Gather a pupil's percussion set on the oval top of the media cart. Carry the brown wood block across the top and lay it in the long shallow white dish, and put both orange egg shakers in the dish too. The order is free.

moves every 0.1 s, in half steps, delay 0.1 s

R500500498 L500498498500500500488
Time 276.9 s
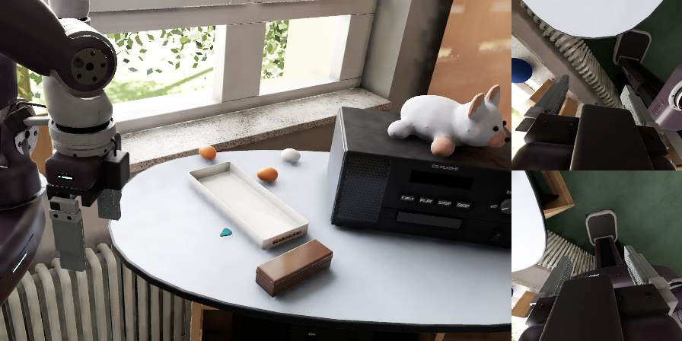C529 R456594374501600500485500401094e407505337 L418596484500600500485500401094e407503426

L509502494500498500500
R498498498 L522508488500496500500
L547516478500490500500
L572524470500486500500
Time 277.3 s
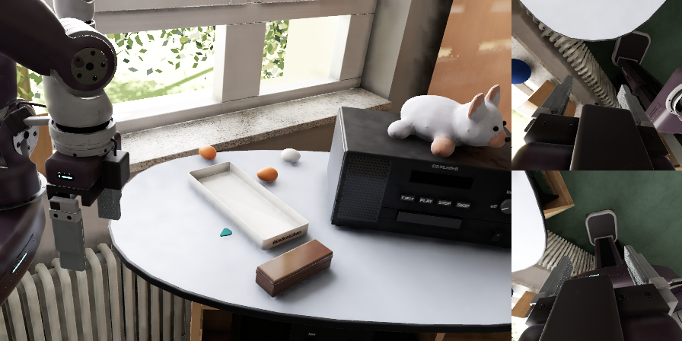C529 R456594374501600500485500401094e407505338 L421598483500600499487499401082e407503426

R501500496 L590530463500482498500
L596534460500480498500
L598534461500480498500
L598534461501480496500
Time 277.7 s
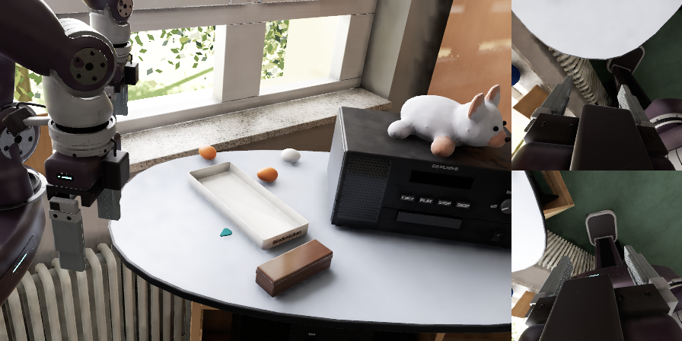C529 R456594374501600500486500401094e407505338 L440605475499600500501500400082e411504429

L598534461501480496500
L597534458499482496500
L599534459499482496500
L598534461498480498500
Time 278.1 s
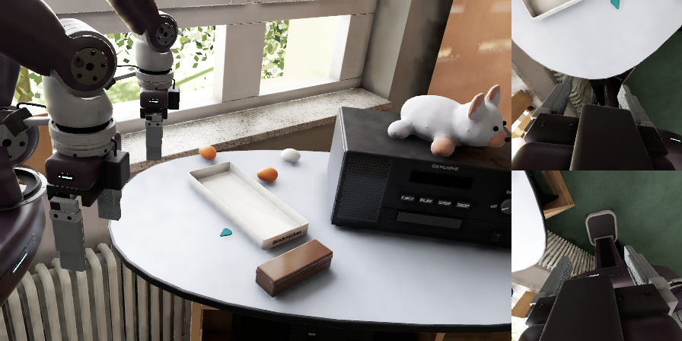C529 R456594374501600500485500401094e407505337 L463613466499600500517500401082e425507435

L598534461498480498500
L597534458499480496500
L597534458501480496500
L596534460501480496500
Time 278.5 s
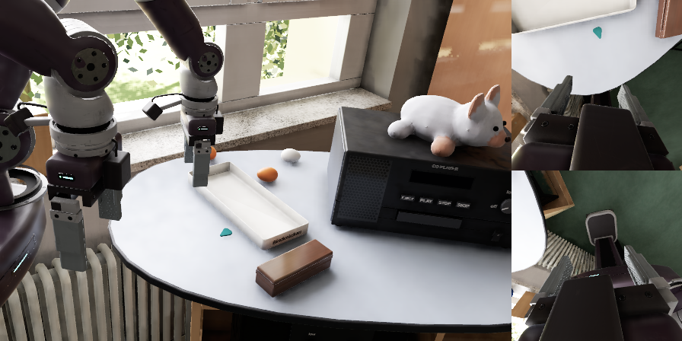C529 R456595374501600500485500401094e407505337 L482620459499600500530500405082e437512437

L596534460499480496500
L596534460498480498500
L596534460500482498500
L596534460501482496500
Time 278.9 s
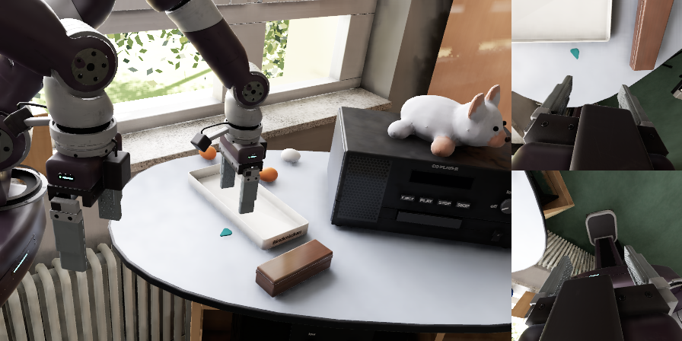C529 R457595374501600500485500401094e407505337 L505629449499600500545501411082e457524435

L594536460499480496500
L594536462498480498500
L586542464500482498500
L572550470501482496500
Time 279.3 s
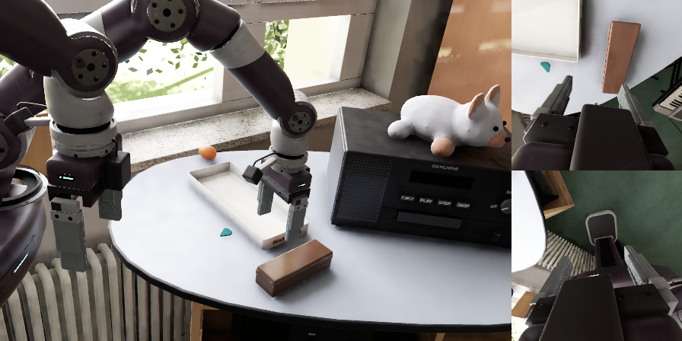C529 R457595374501600500485500401094e407505337 L525637441498600500557501418082e471538432

L550546480501486496500
L526534488501492496500
L507520495498496498500
L498506498498498498500
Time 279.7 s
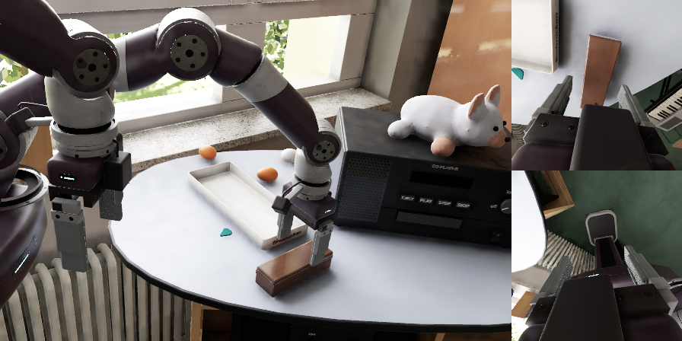C529 R457595374501600500485500401094e407505337 L532645438499600500563501422082e476547431

L498500500
hold
hold
hold
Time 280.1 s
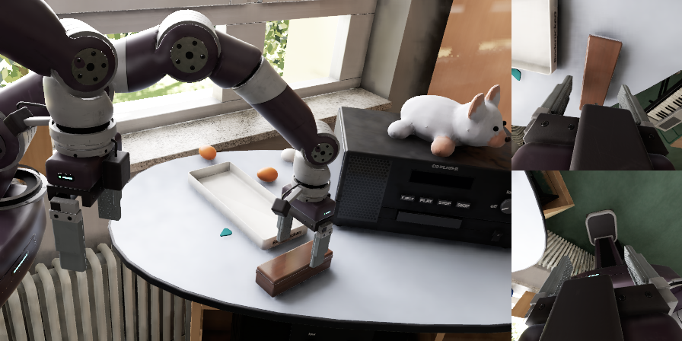C529 R456594374501600500485500401094e407505337 L532646438500600500564500423082e477548431

hold
L494494497
hold
hold
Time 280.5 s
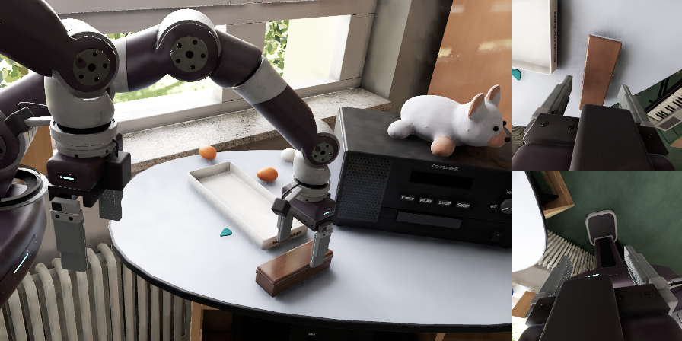C529 R457595374501600500485500401094e407505337 L532646438500600500564500423082e477547431

hold
L498500498
L496510497
L495524495
L495536495
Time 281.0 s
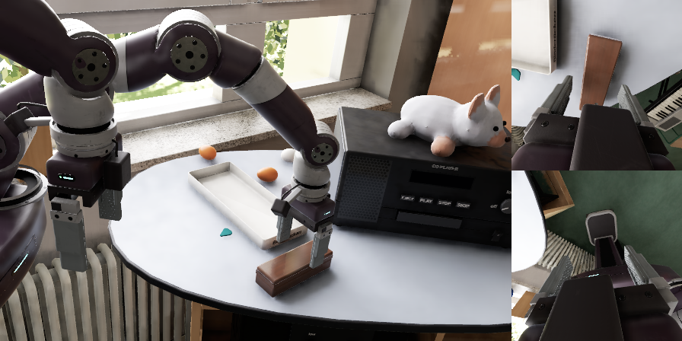C529 R457595374501600500485500401094e407505337 L532647438500600500564500423082e477549431

L495540495
L494532497
L496520497502500498460
L498508498502500498460
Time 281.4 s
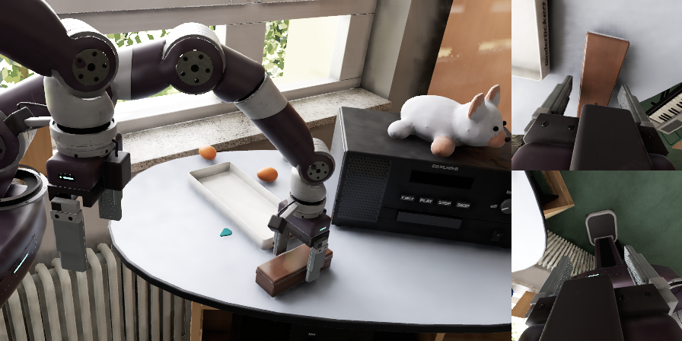C529 R457595374501600500485500401094e407505337 L532655438500600500564500423081e479553431

L498502498500500500460
L498500498500500500490
L498500500500500500490
L498500500500500500490
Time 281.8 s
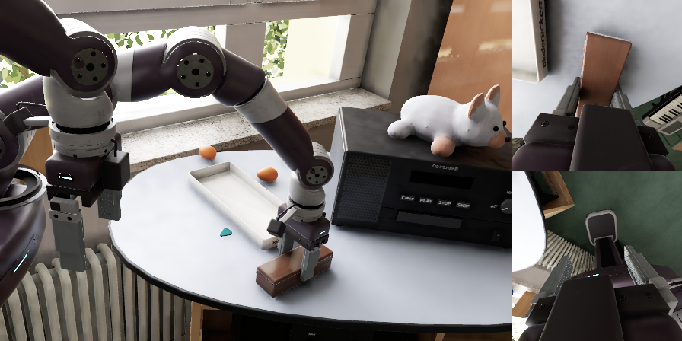C529 R456595373501600500485500401094e407505337 L532656438500600500564500423054e479554431

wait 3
L498484498
L496466499
L495442503500496500500
L493428507500490500500
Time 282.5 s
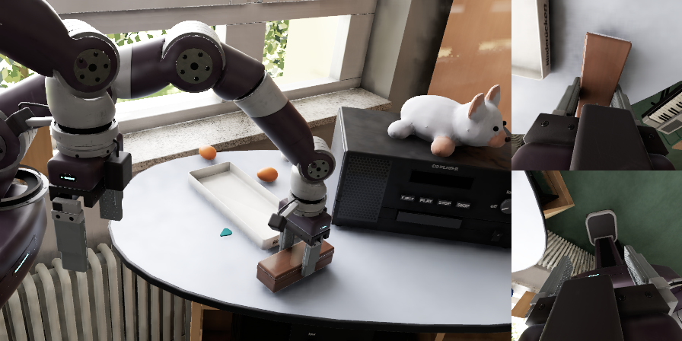C529 R457595374501600500485500401094e407505337 L532652438500600500564500423054e478551431

L489440516500478500500
L487460528500468500500
L484478534500464500500
L484486536502464500500
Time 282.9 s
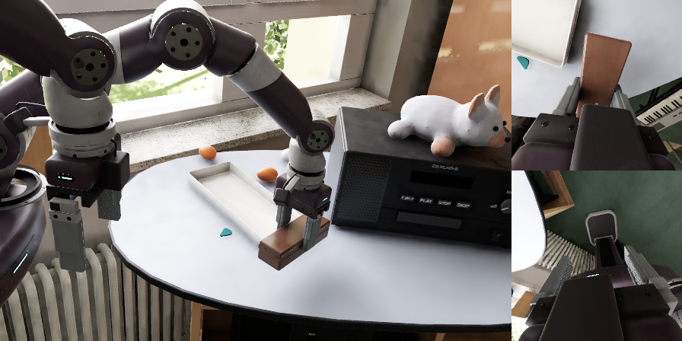C529 R456594373501600500486500401094e407505337 L529641443500600500579500439054e474543434

L483490538502462500500
L483492538500462500500
L481494539500464498500
L481494537500464498500
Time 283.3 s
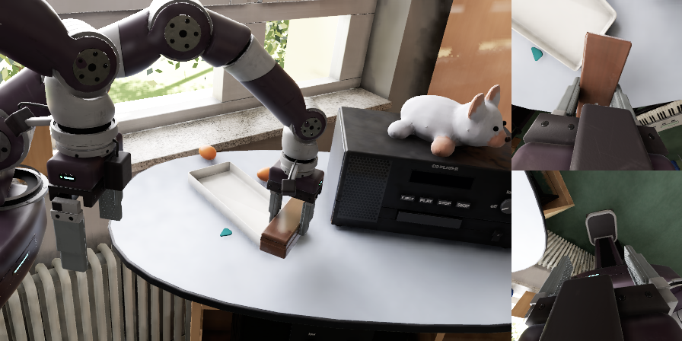C529 R457595374501600500485500401094e407505337 L527640451500600500592500460054e472542437

L481496537500464500500
L483496538500464500500
L483496538500464500500
L483496540502464500500
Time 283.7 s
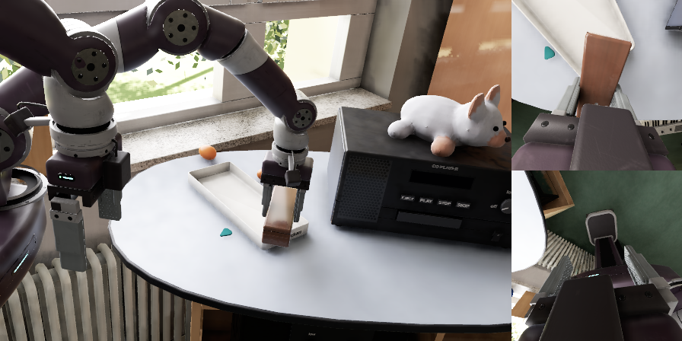C529 R457595374501600500486500401094e407505337 L523640461500600500599500490054e470541443

L483496538502464500500
L481496537500464500500
L481496537500464500500
L481498537500464498500
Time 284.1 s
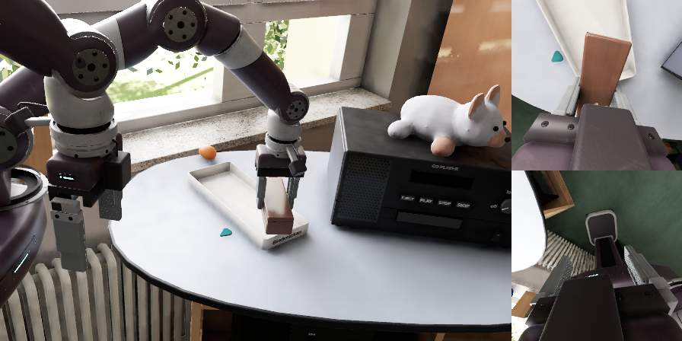C529 R457595374501600500485500401094e407505337 L520640470500600500598500517054e468542448

L481500537502462498500
L481502537502462500500
L483506538500464500500
L484508534500466500500
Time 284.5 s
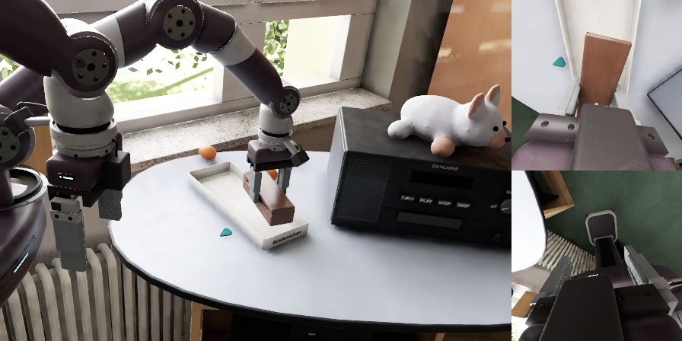C529 R456595374501600500485500401094e407505337 L517641478500600500590500544054e467543453

L488512524500470500500
L491514515500476500500
L495508507502486498500
hold
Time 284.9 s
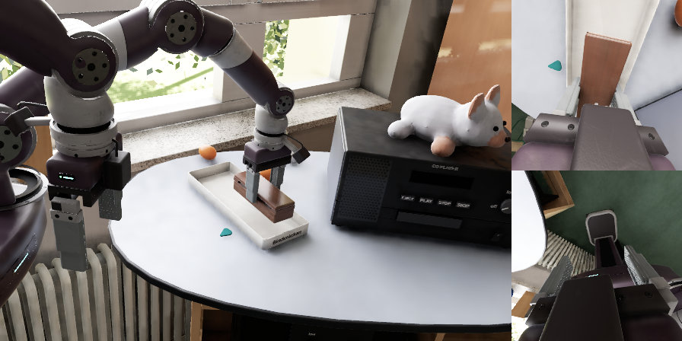C529 R457595374501600500485500401094e407505337 L515644483500600500580500559054e467545455

L496496497500500500500
hold
hold
L498514498
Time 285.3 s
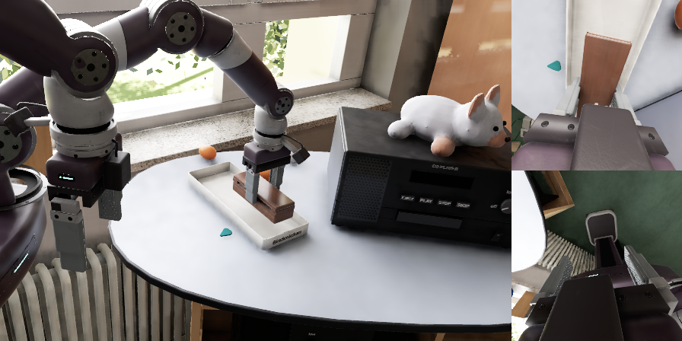C529 R456595373501600500485500401094e407505337 L515644483500600500580500560054e467545456

L498530498
L498538498
L498536498
L496528497
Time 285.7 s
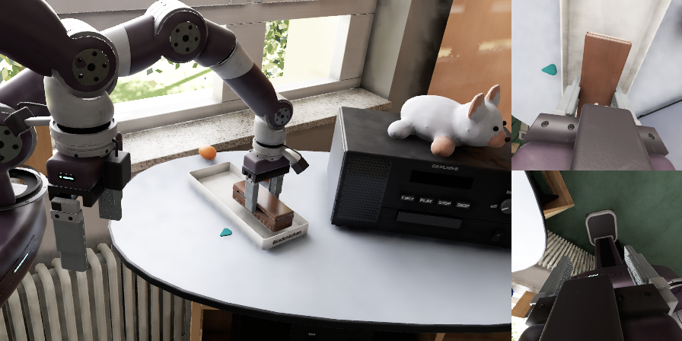C529 R457595374501600500485500401094e407505337 L515653483499600500580500560054e469551457

L496516497500500498511
hold
L496498497
hold
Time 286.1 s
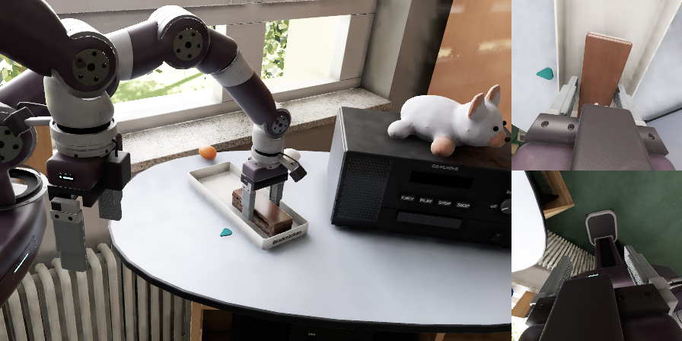C529 R456595374501600500485500401094e407505337 L515655482500600500580500560065e469552457

hold
hold
L498482500
L498462500
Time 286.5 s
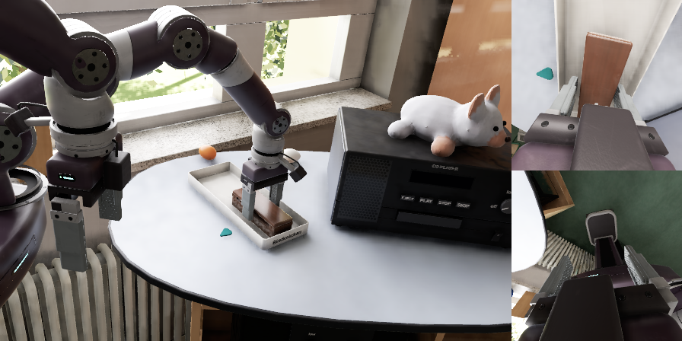C529 R457595374501600500485500401094e407505337 L515654483500600500580500560065e469551457

L497442508500494498500
L495432517501486496500
L496444536499476492500
L495466554500468490500
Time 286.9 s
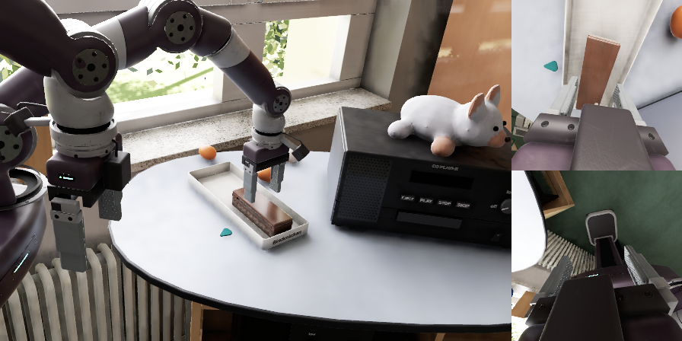C529 R456595373501600500485500401094e407505337 L515642487504600500574497567065e465544458

L497482564500466488500
L497492564498464487500
L495496562498464487500
L495496562498466487500
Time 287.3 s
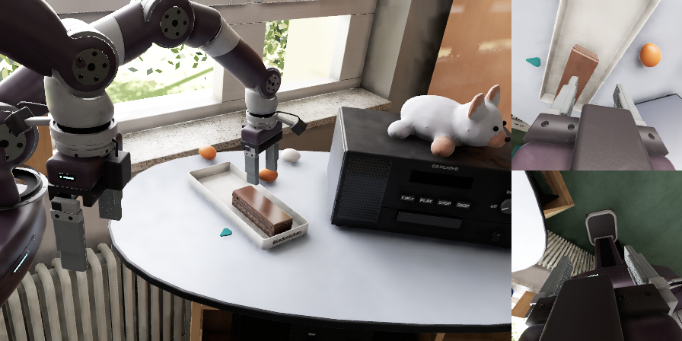C529 R457595374501600500486500401094e407505337 L515640501512599501553493585065e461546464

L495496564498466487500
L495498564496466487500
L497500564495466485500
L499506563495466485500
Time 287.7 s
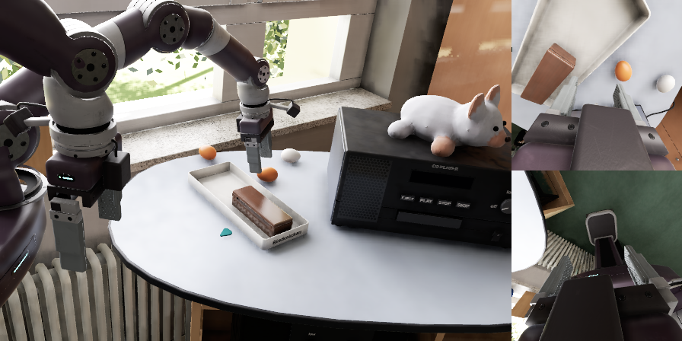C529 R456595373501600500485500401094e407505337 L515640515521598501529492595065e458552472

L502514559494466487500
L505522552494466487500
L506526534496472489500
L505524515497482491500
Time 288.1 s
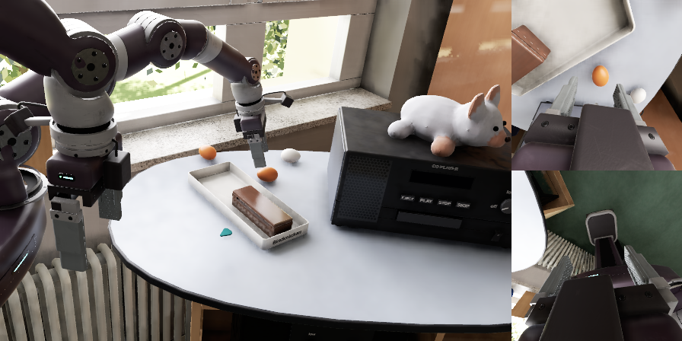C529 R456595374501600500486500401094e407505337 L516644526528596502507496600065e457559477

L503512505499492496500
hold
hold
L496498497
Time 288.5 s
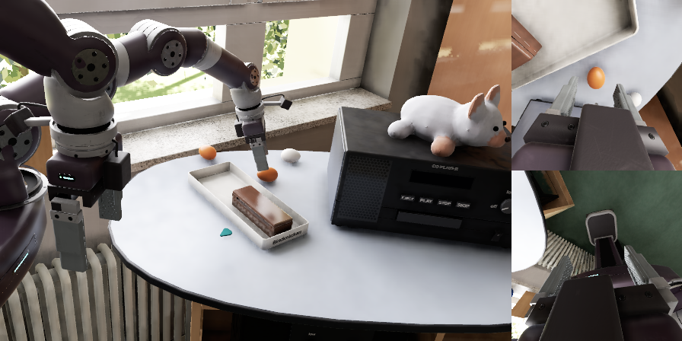C529 R457595374501600500485500401094e407505337 L517647527530595503501497600065e457564479

hold
L501506496500498498500
L507518497
L511530498500498500500
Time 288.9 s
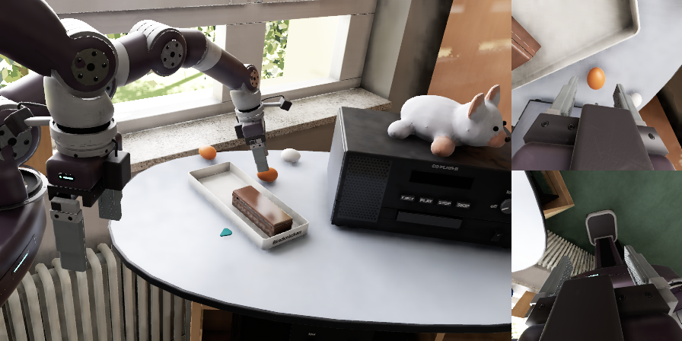C529 R456595374501600500485500401094e407505337 L518648527531595503500497600065e457564479

L514538499
L514538499500498498500
L509528497
L502514498500500498460
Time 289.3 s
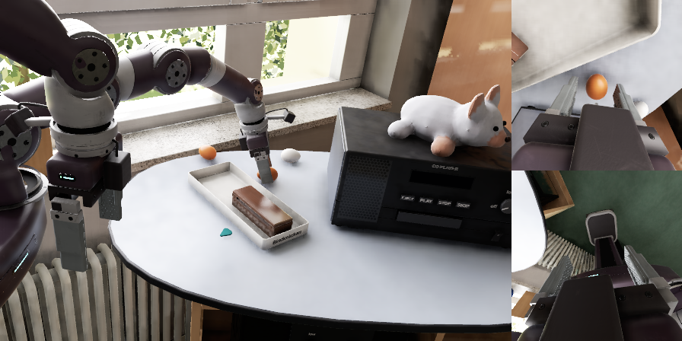C529 R457595374501600500485500401094e407505337 L521656528531595503499497600065e459573479

L500504498502500500460
L498498498502500500460
L496498497500500500461
hold
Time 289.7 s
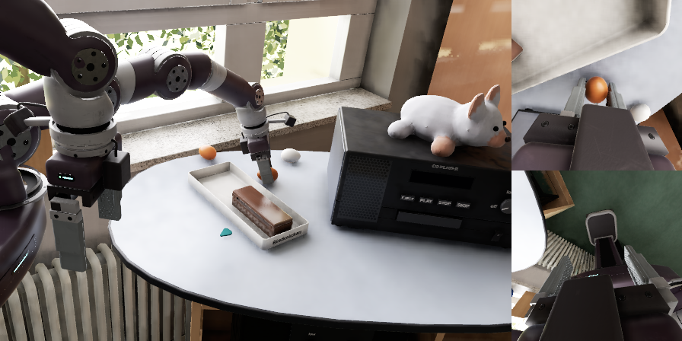C529 R456595373501600500485500401094e407505337 L522658527531595504499496600038e460575479

hold
hold
L498498498
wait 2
L492484497
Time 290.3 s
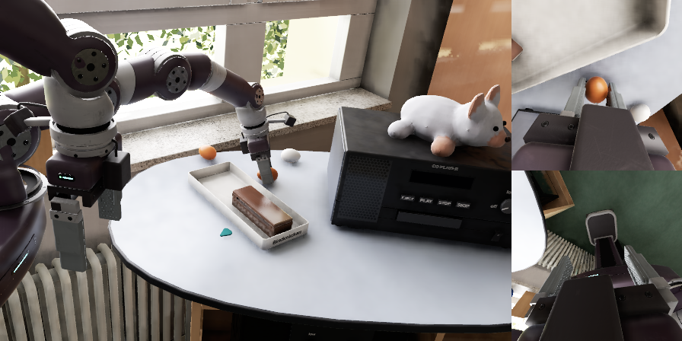C529 R456595374501600500485500401094e407505337 L522658528531595504499497600038e460576479

L487466496
L477440492500504500500
L464422484500510500500
L451426467498518502500
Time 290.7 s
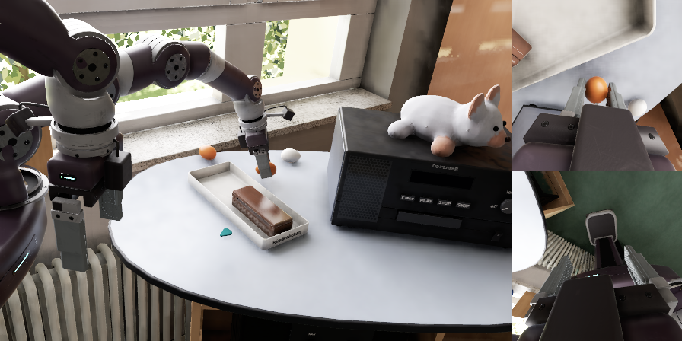C529 R457595374501600500485500401094e407505337 L519651527531595504500496600038e458567479

L440444449495528503500
L435468434495534503500
L434490425495534503500
L441510431496532501500
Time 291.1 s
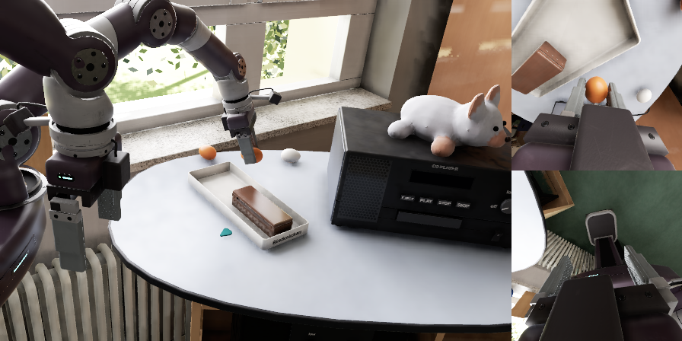C529 R456595374501600500485500401094e407505337 L506640516531595496521497598038e450545474

Re500500498 L450524440496528501500e488476498
L468528462496522501500
L485524483498514500500
L495514493
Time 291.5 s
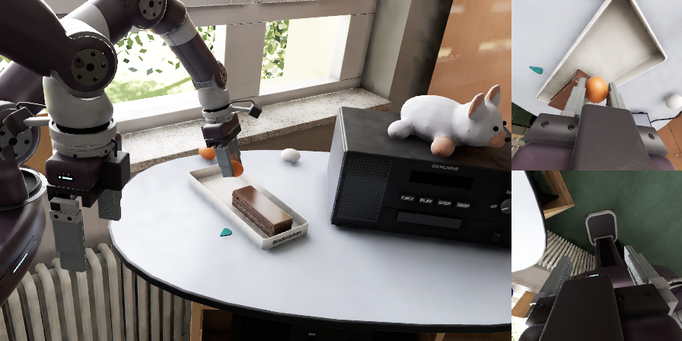C529 R456594373501600500485500401094e407505337 L498644506529595489537499593038e448542474

L497504495
hold
hold
L498512498500500502500
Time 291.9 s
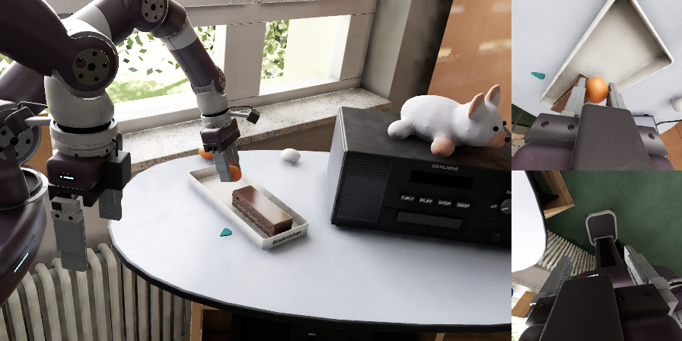C529 R457595374501600500486500401094e407505337 L497646505529595488540499592038e449543474

L498530500
L498538500
L498538500
L498528498
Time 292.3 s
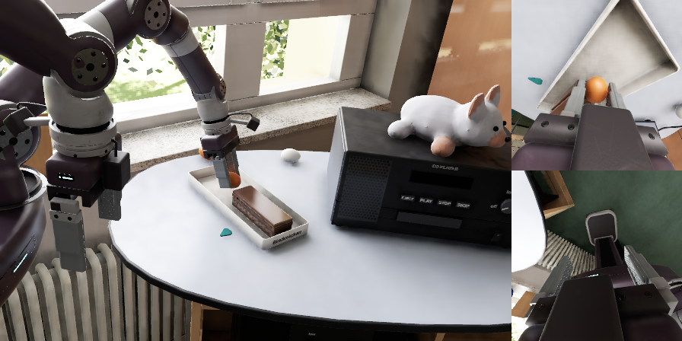C529 R456595374501600500485500401094e407505337 L497653506528595488540500592038e451548476

L497516495500500500511
L496504497
hold
hold
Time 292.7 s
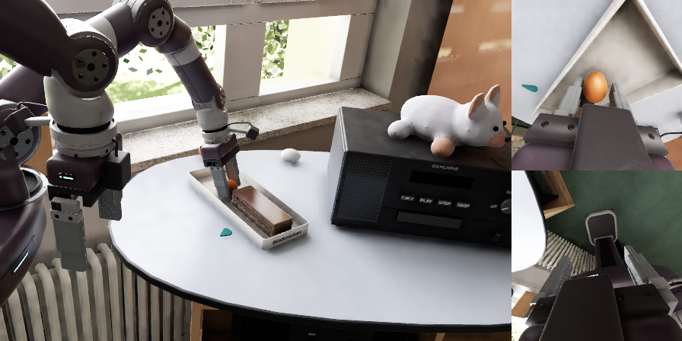C529 R456595373501600500485500401094e407505337 L497656505528595487540501592049e451550477

hold
hold
L494484499
L489466502
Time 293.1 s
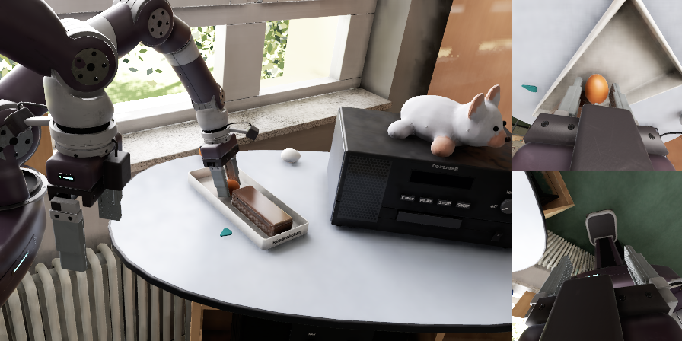C529 R456595374501600500485500401094e407505337 L497656506528595487540500592049e451550477

L480442511502502500500
L470426521506506503504
L463434548513510508500
L460454576520516514500
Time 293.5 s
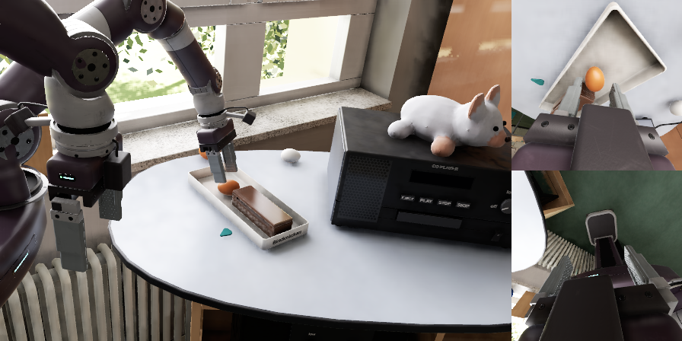C529 R456595373501600500485500401094e407505337 L493644510526596490543498590053e446541475

L463476597524520516500
L465492604524522516500
L465500604523522518500
L466504602523520518500
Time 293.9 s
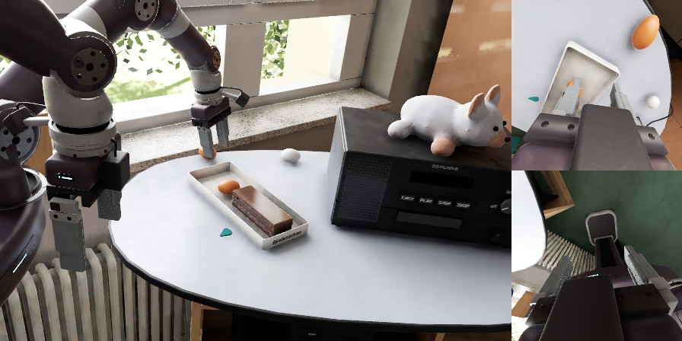C529 R456594374501600500485500401094e407505337 L486640527517599501554490583053e444545479

L468514590521518518500
L475524573520516516500
L484526546514512513500
L492522523509508508500
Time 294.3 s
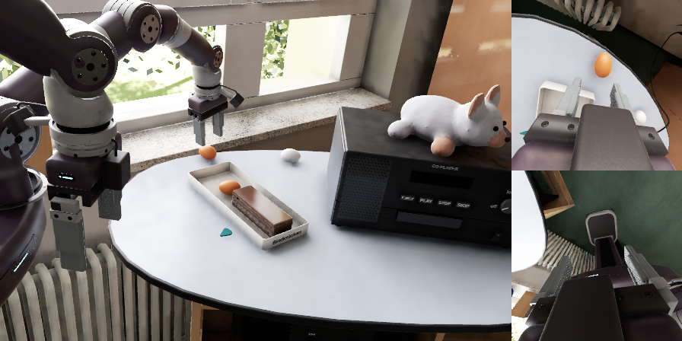C529 R456594374501600500486500401094e407505337 L480644548505599514568486572053e445559486

L497512508
L498504502504500501500
hold
hold
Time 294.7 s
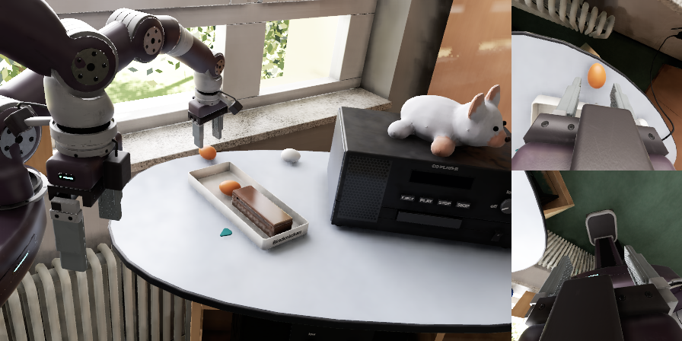C529 R456595374501600500485500401094e407505337 L480646550503598517570486570053e445561487

L498510500
L497526504500502500500
L499538506
L499540506
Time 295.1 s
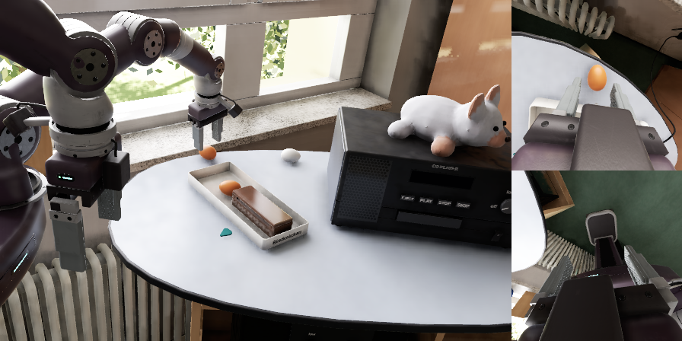C529 R456594373501600500485500401094e407505337 L480649551503598517570486570053e445564487

L497532504
L498518502502500500460
L498508500502500500460
L498502498500500500460
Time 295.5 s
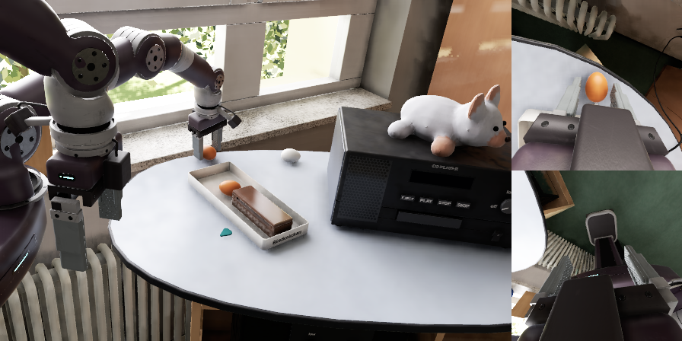C529 R456595374501600500486500401094e407505337 L480657552502598517570486570049e446570488

L498500498500500500490
L498500498500500500490
L498500498500500500490
hold
hold
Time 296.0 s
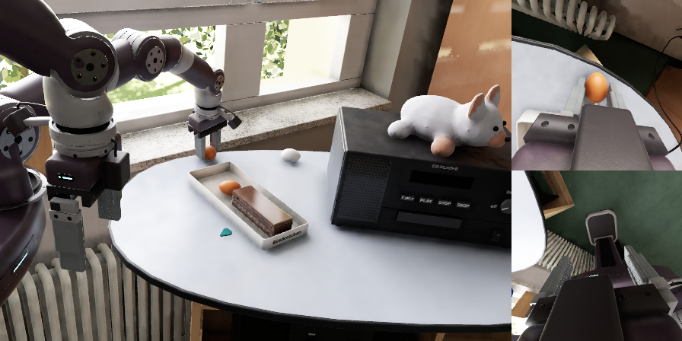C529 R456594374501600500485500401094e407505337 L480657552502598517570486570040e446571489

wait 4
L497488495
L497470491
L499442484
L501424470498500502500
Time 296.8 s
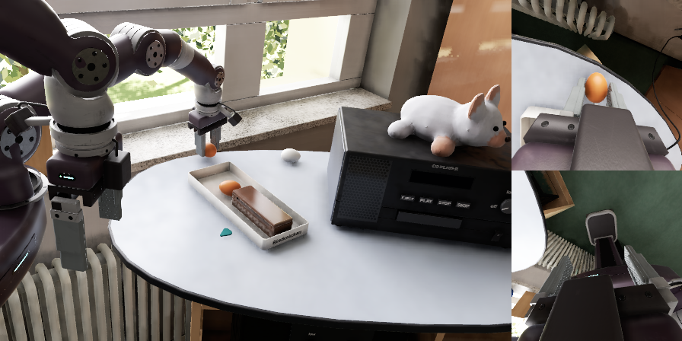C529 R457595374501600500485500401094e407505337 L480653552502598518570486570040e446568488

L510430443493500505500
L520450420491498506500
L531472408490498508500
L533492406490498508500
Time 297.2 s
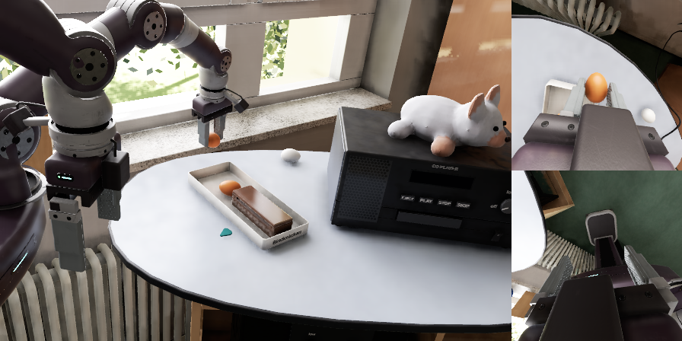C529 R456594373501600500485500401094e407505337 L484640536498599513570492571040e449551480

L531510414490498508500
L525518429493498507500
L514520454495498503500
L504518476496500501500
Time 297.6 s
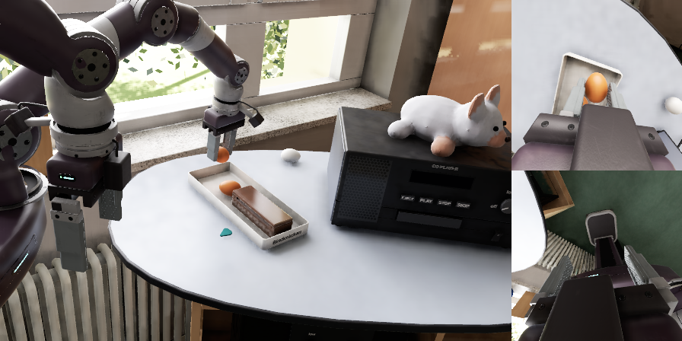C529 R457595374501600500485500401094e407505337 L490643522493599509570498572040e453549475

L500510490
L499502496
hold
hold
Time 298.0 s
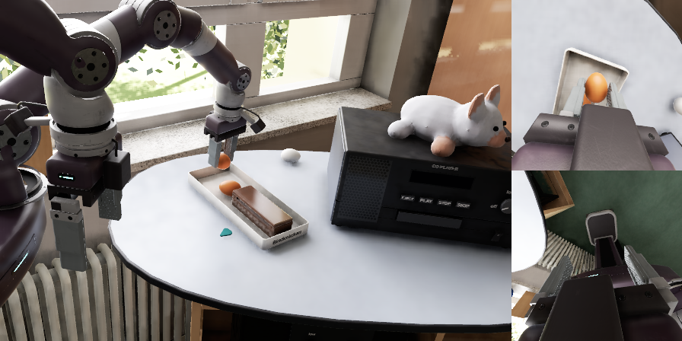C529 R456594374501600500485500401094e407505337 L490645521493599507570500572040e454550474

L496514497
L498530500500498500500
L498538500
L498536500502500500500
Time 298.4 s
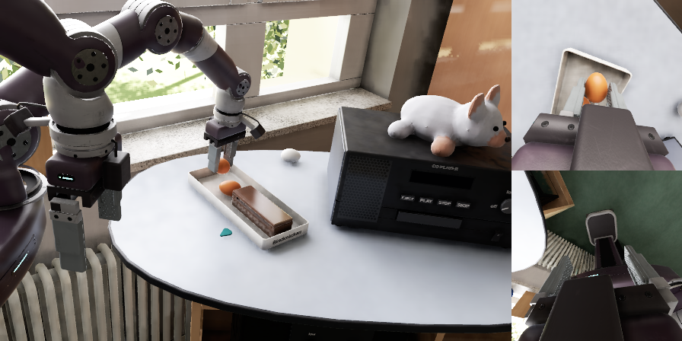C529 R456595373501600500485500401094e407505337 L490650521492599507569500573040e455552475

L496526497
L498514498500500500511
L497506495
L496500497
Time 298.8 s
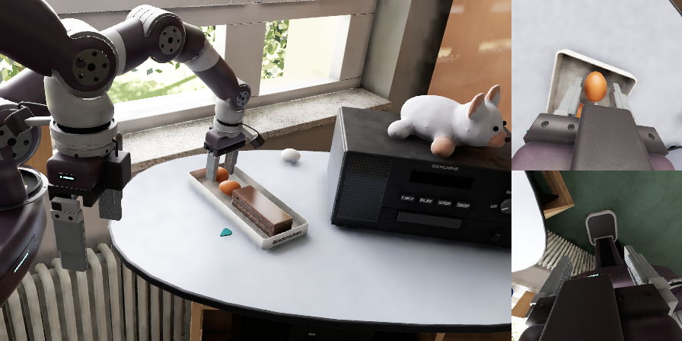C529 R457595374501600500486500401094e407505337 L490656521492599507569501572051e456557476

hold
hold
hold
L499482496
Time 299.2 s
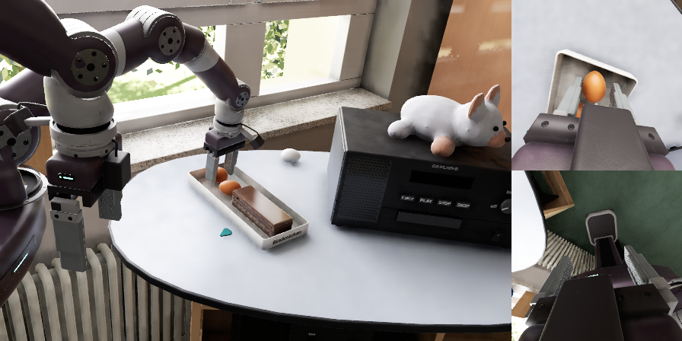C529 R456595374501600500485500401094e407505337 L490656521492599507569500572051e456557476

L501462494
L500436490
L495414483500500500540
L482406466500500500540
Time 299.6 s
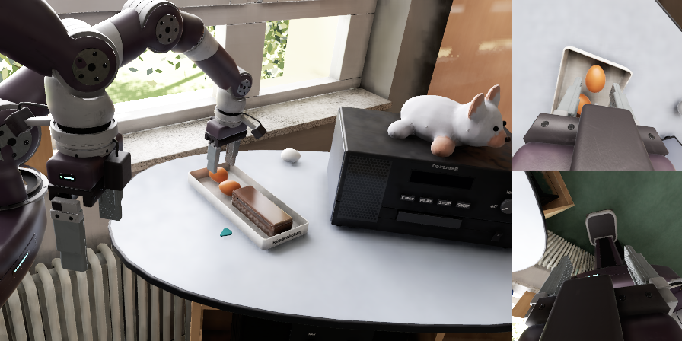C529 R457595374501600500485500401094e407505337 L490643519492599507569500572062e454548473

L468410454500500500532
L458424448
L458440448
L467460460
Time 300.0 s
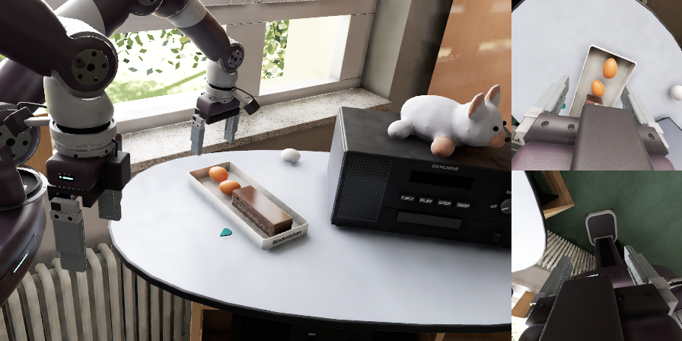C529 R456594373501600500485500401094e407505337 L483627509493599508569499572094e447531464

L478476474
L488490488
hold
hold
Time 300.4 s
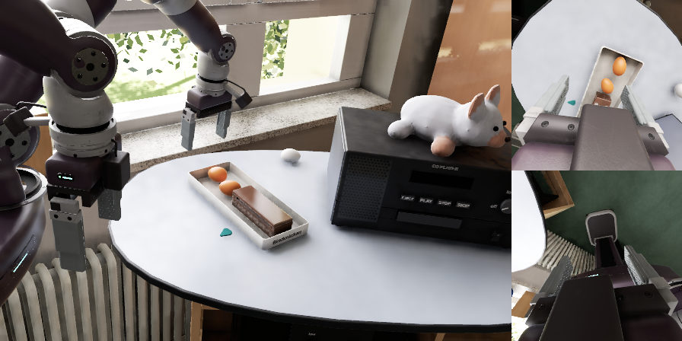C529 R456594374501600500485500401094e407505337 L480625506492599508569500572094e445527461

hold
hold
hold
hold
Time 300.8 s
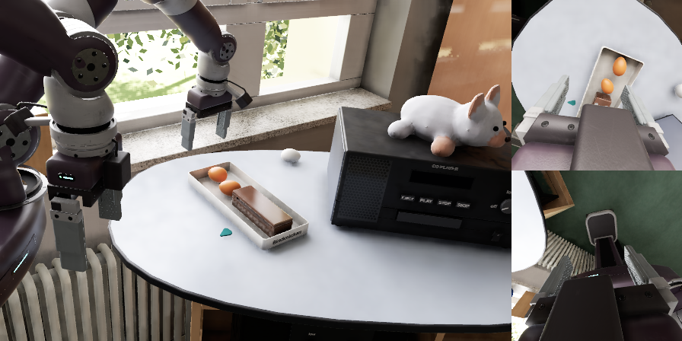C529 R456595374501600500486500401094e407505337 L480625506492599507569500572094e445527461

hold
hold
hold
hold
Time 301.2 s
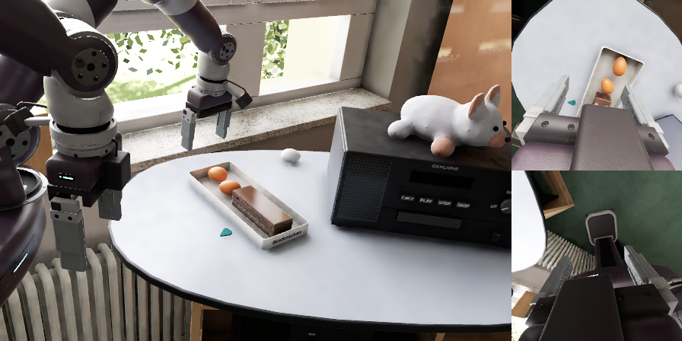C529 R456595374501600500485500401094e407505337 L480625506492599507569500572094e445527461

hold
hold
hold
hold
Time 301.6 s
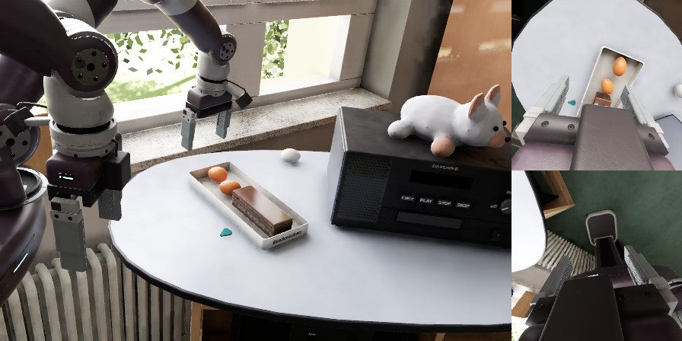C529 R456595374501600500485500401094e407505337 L480625506492599507569500572094e445527461

done
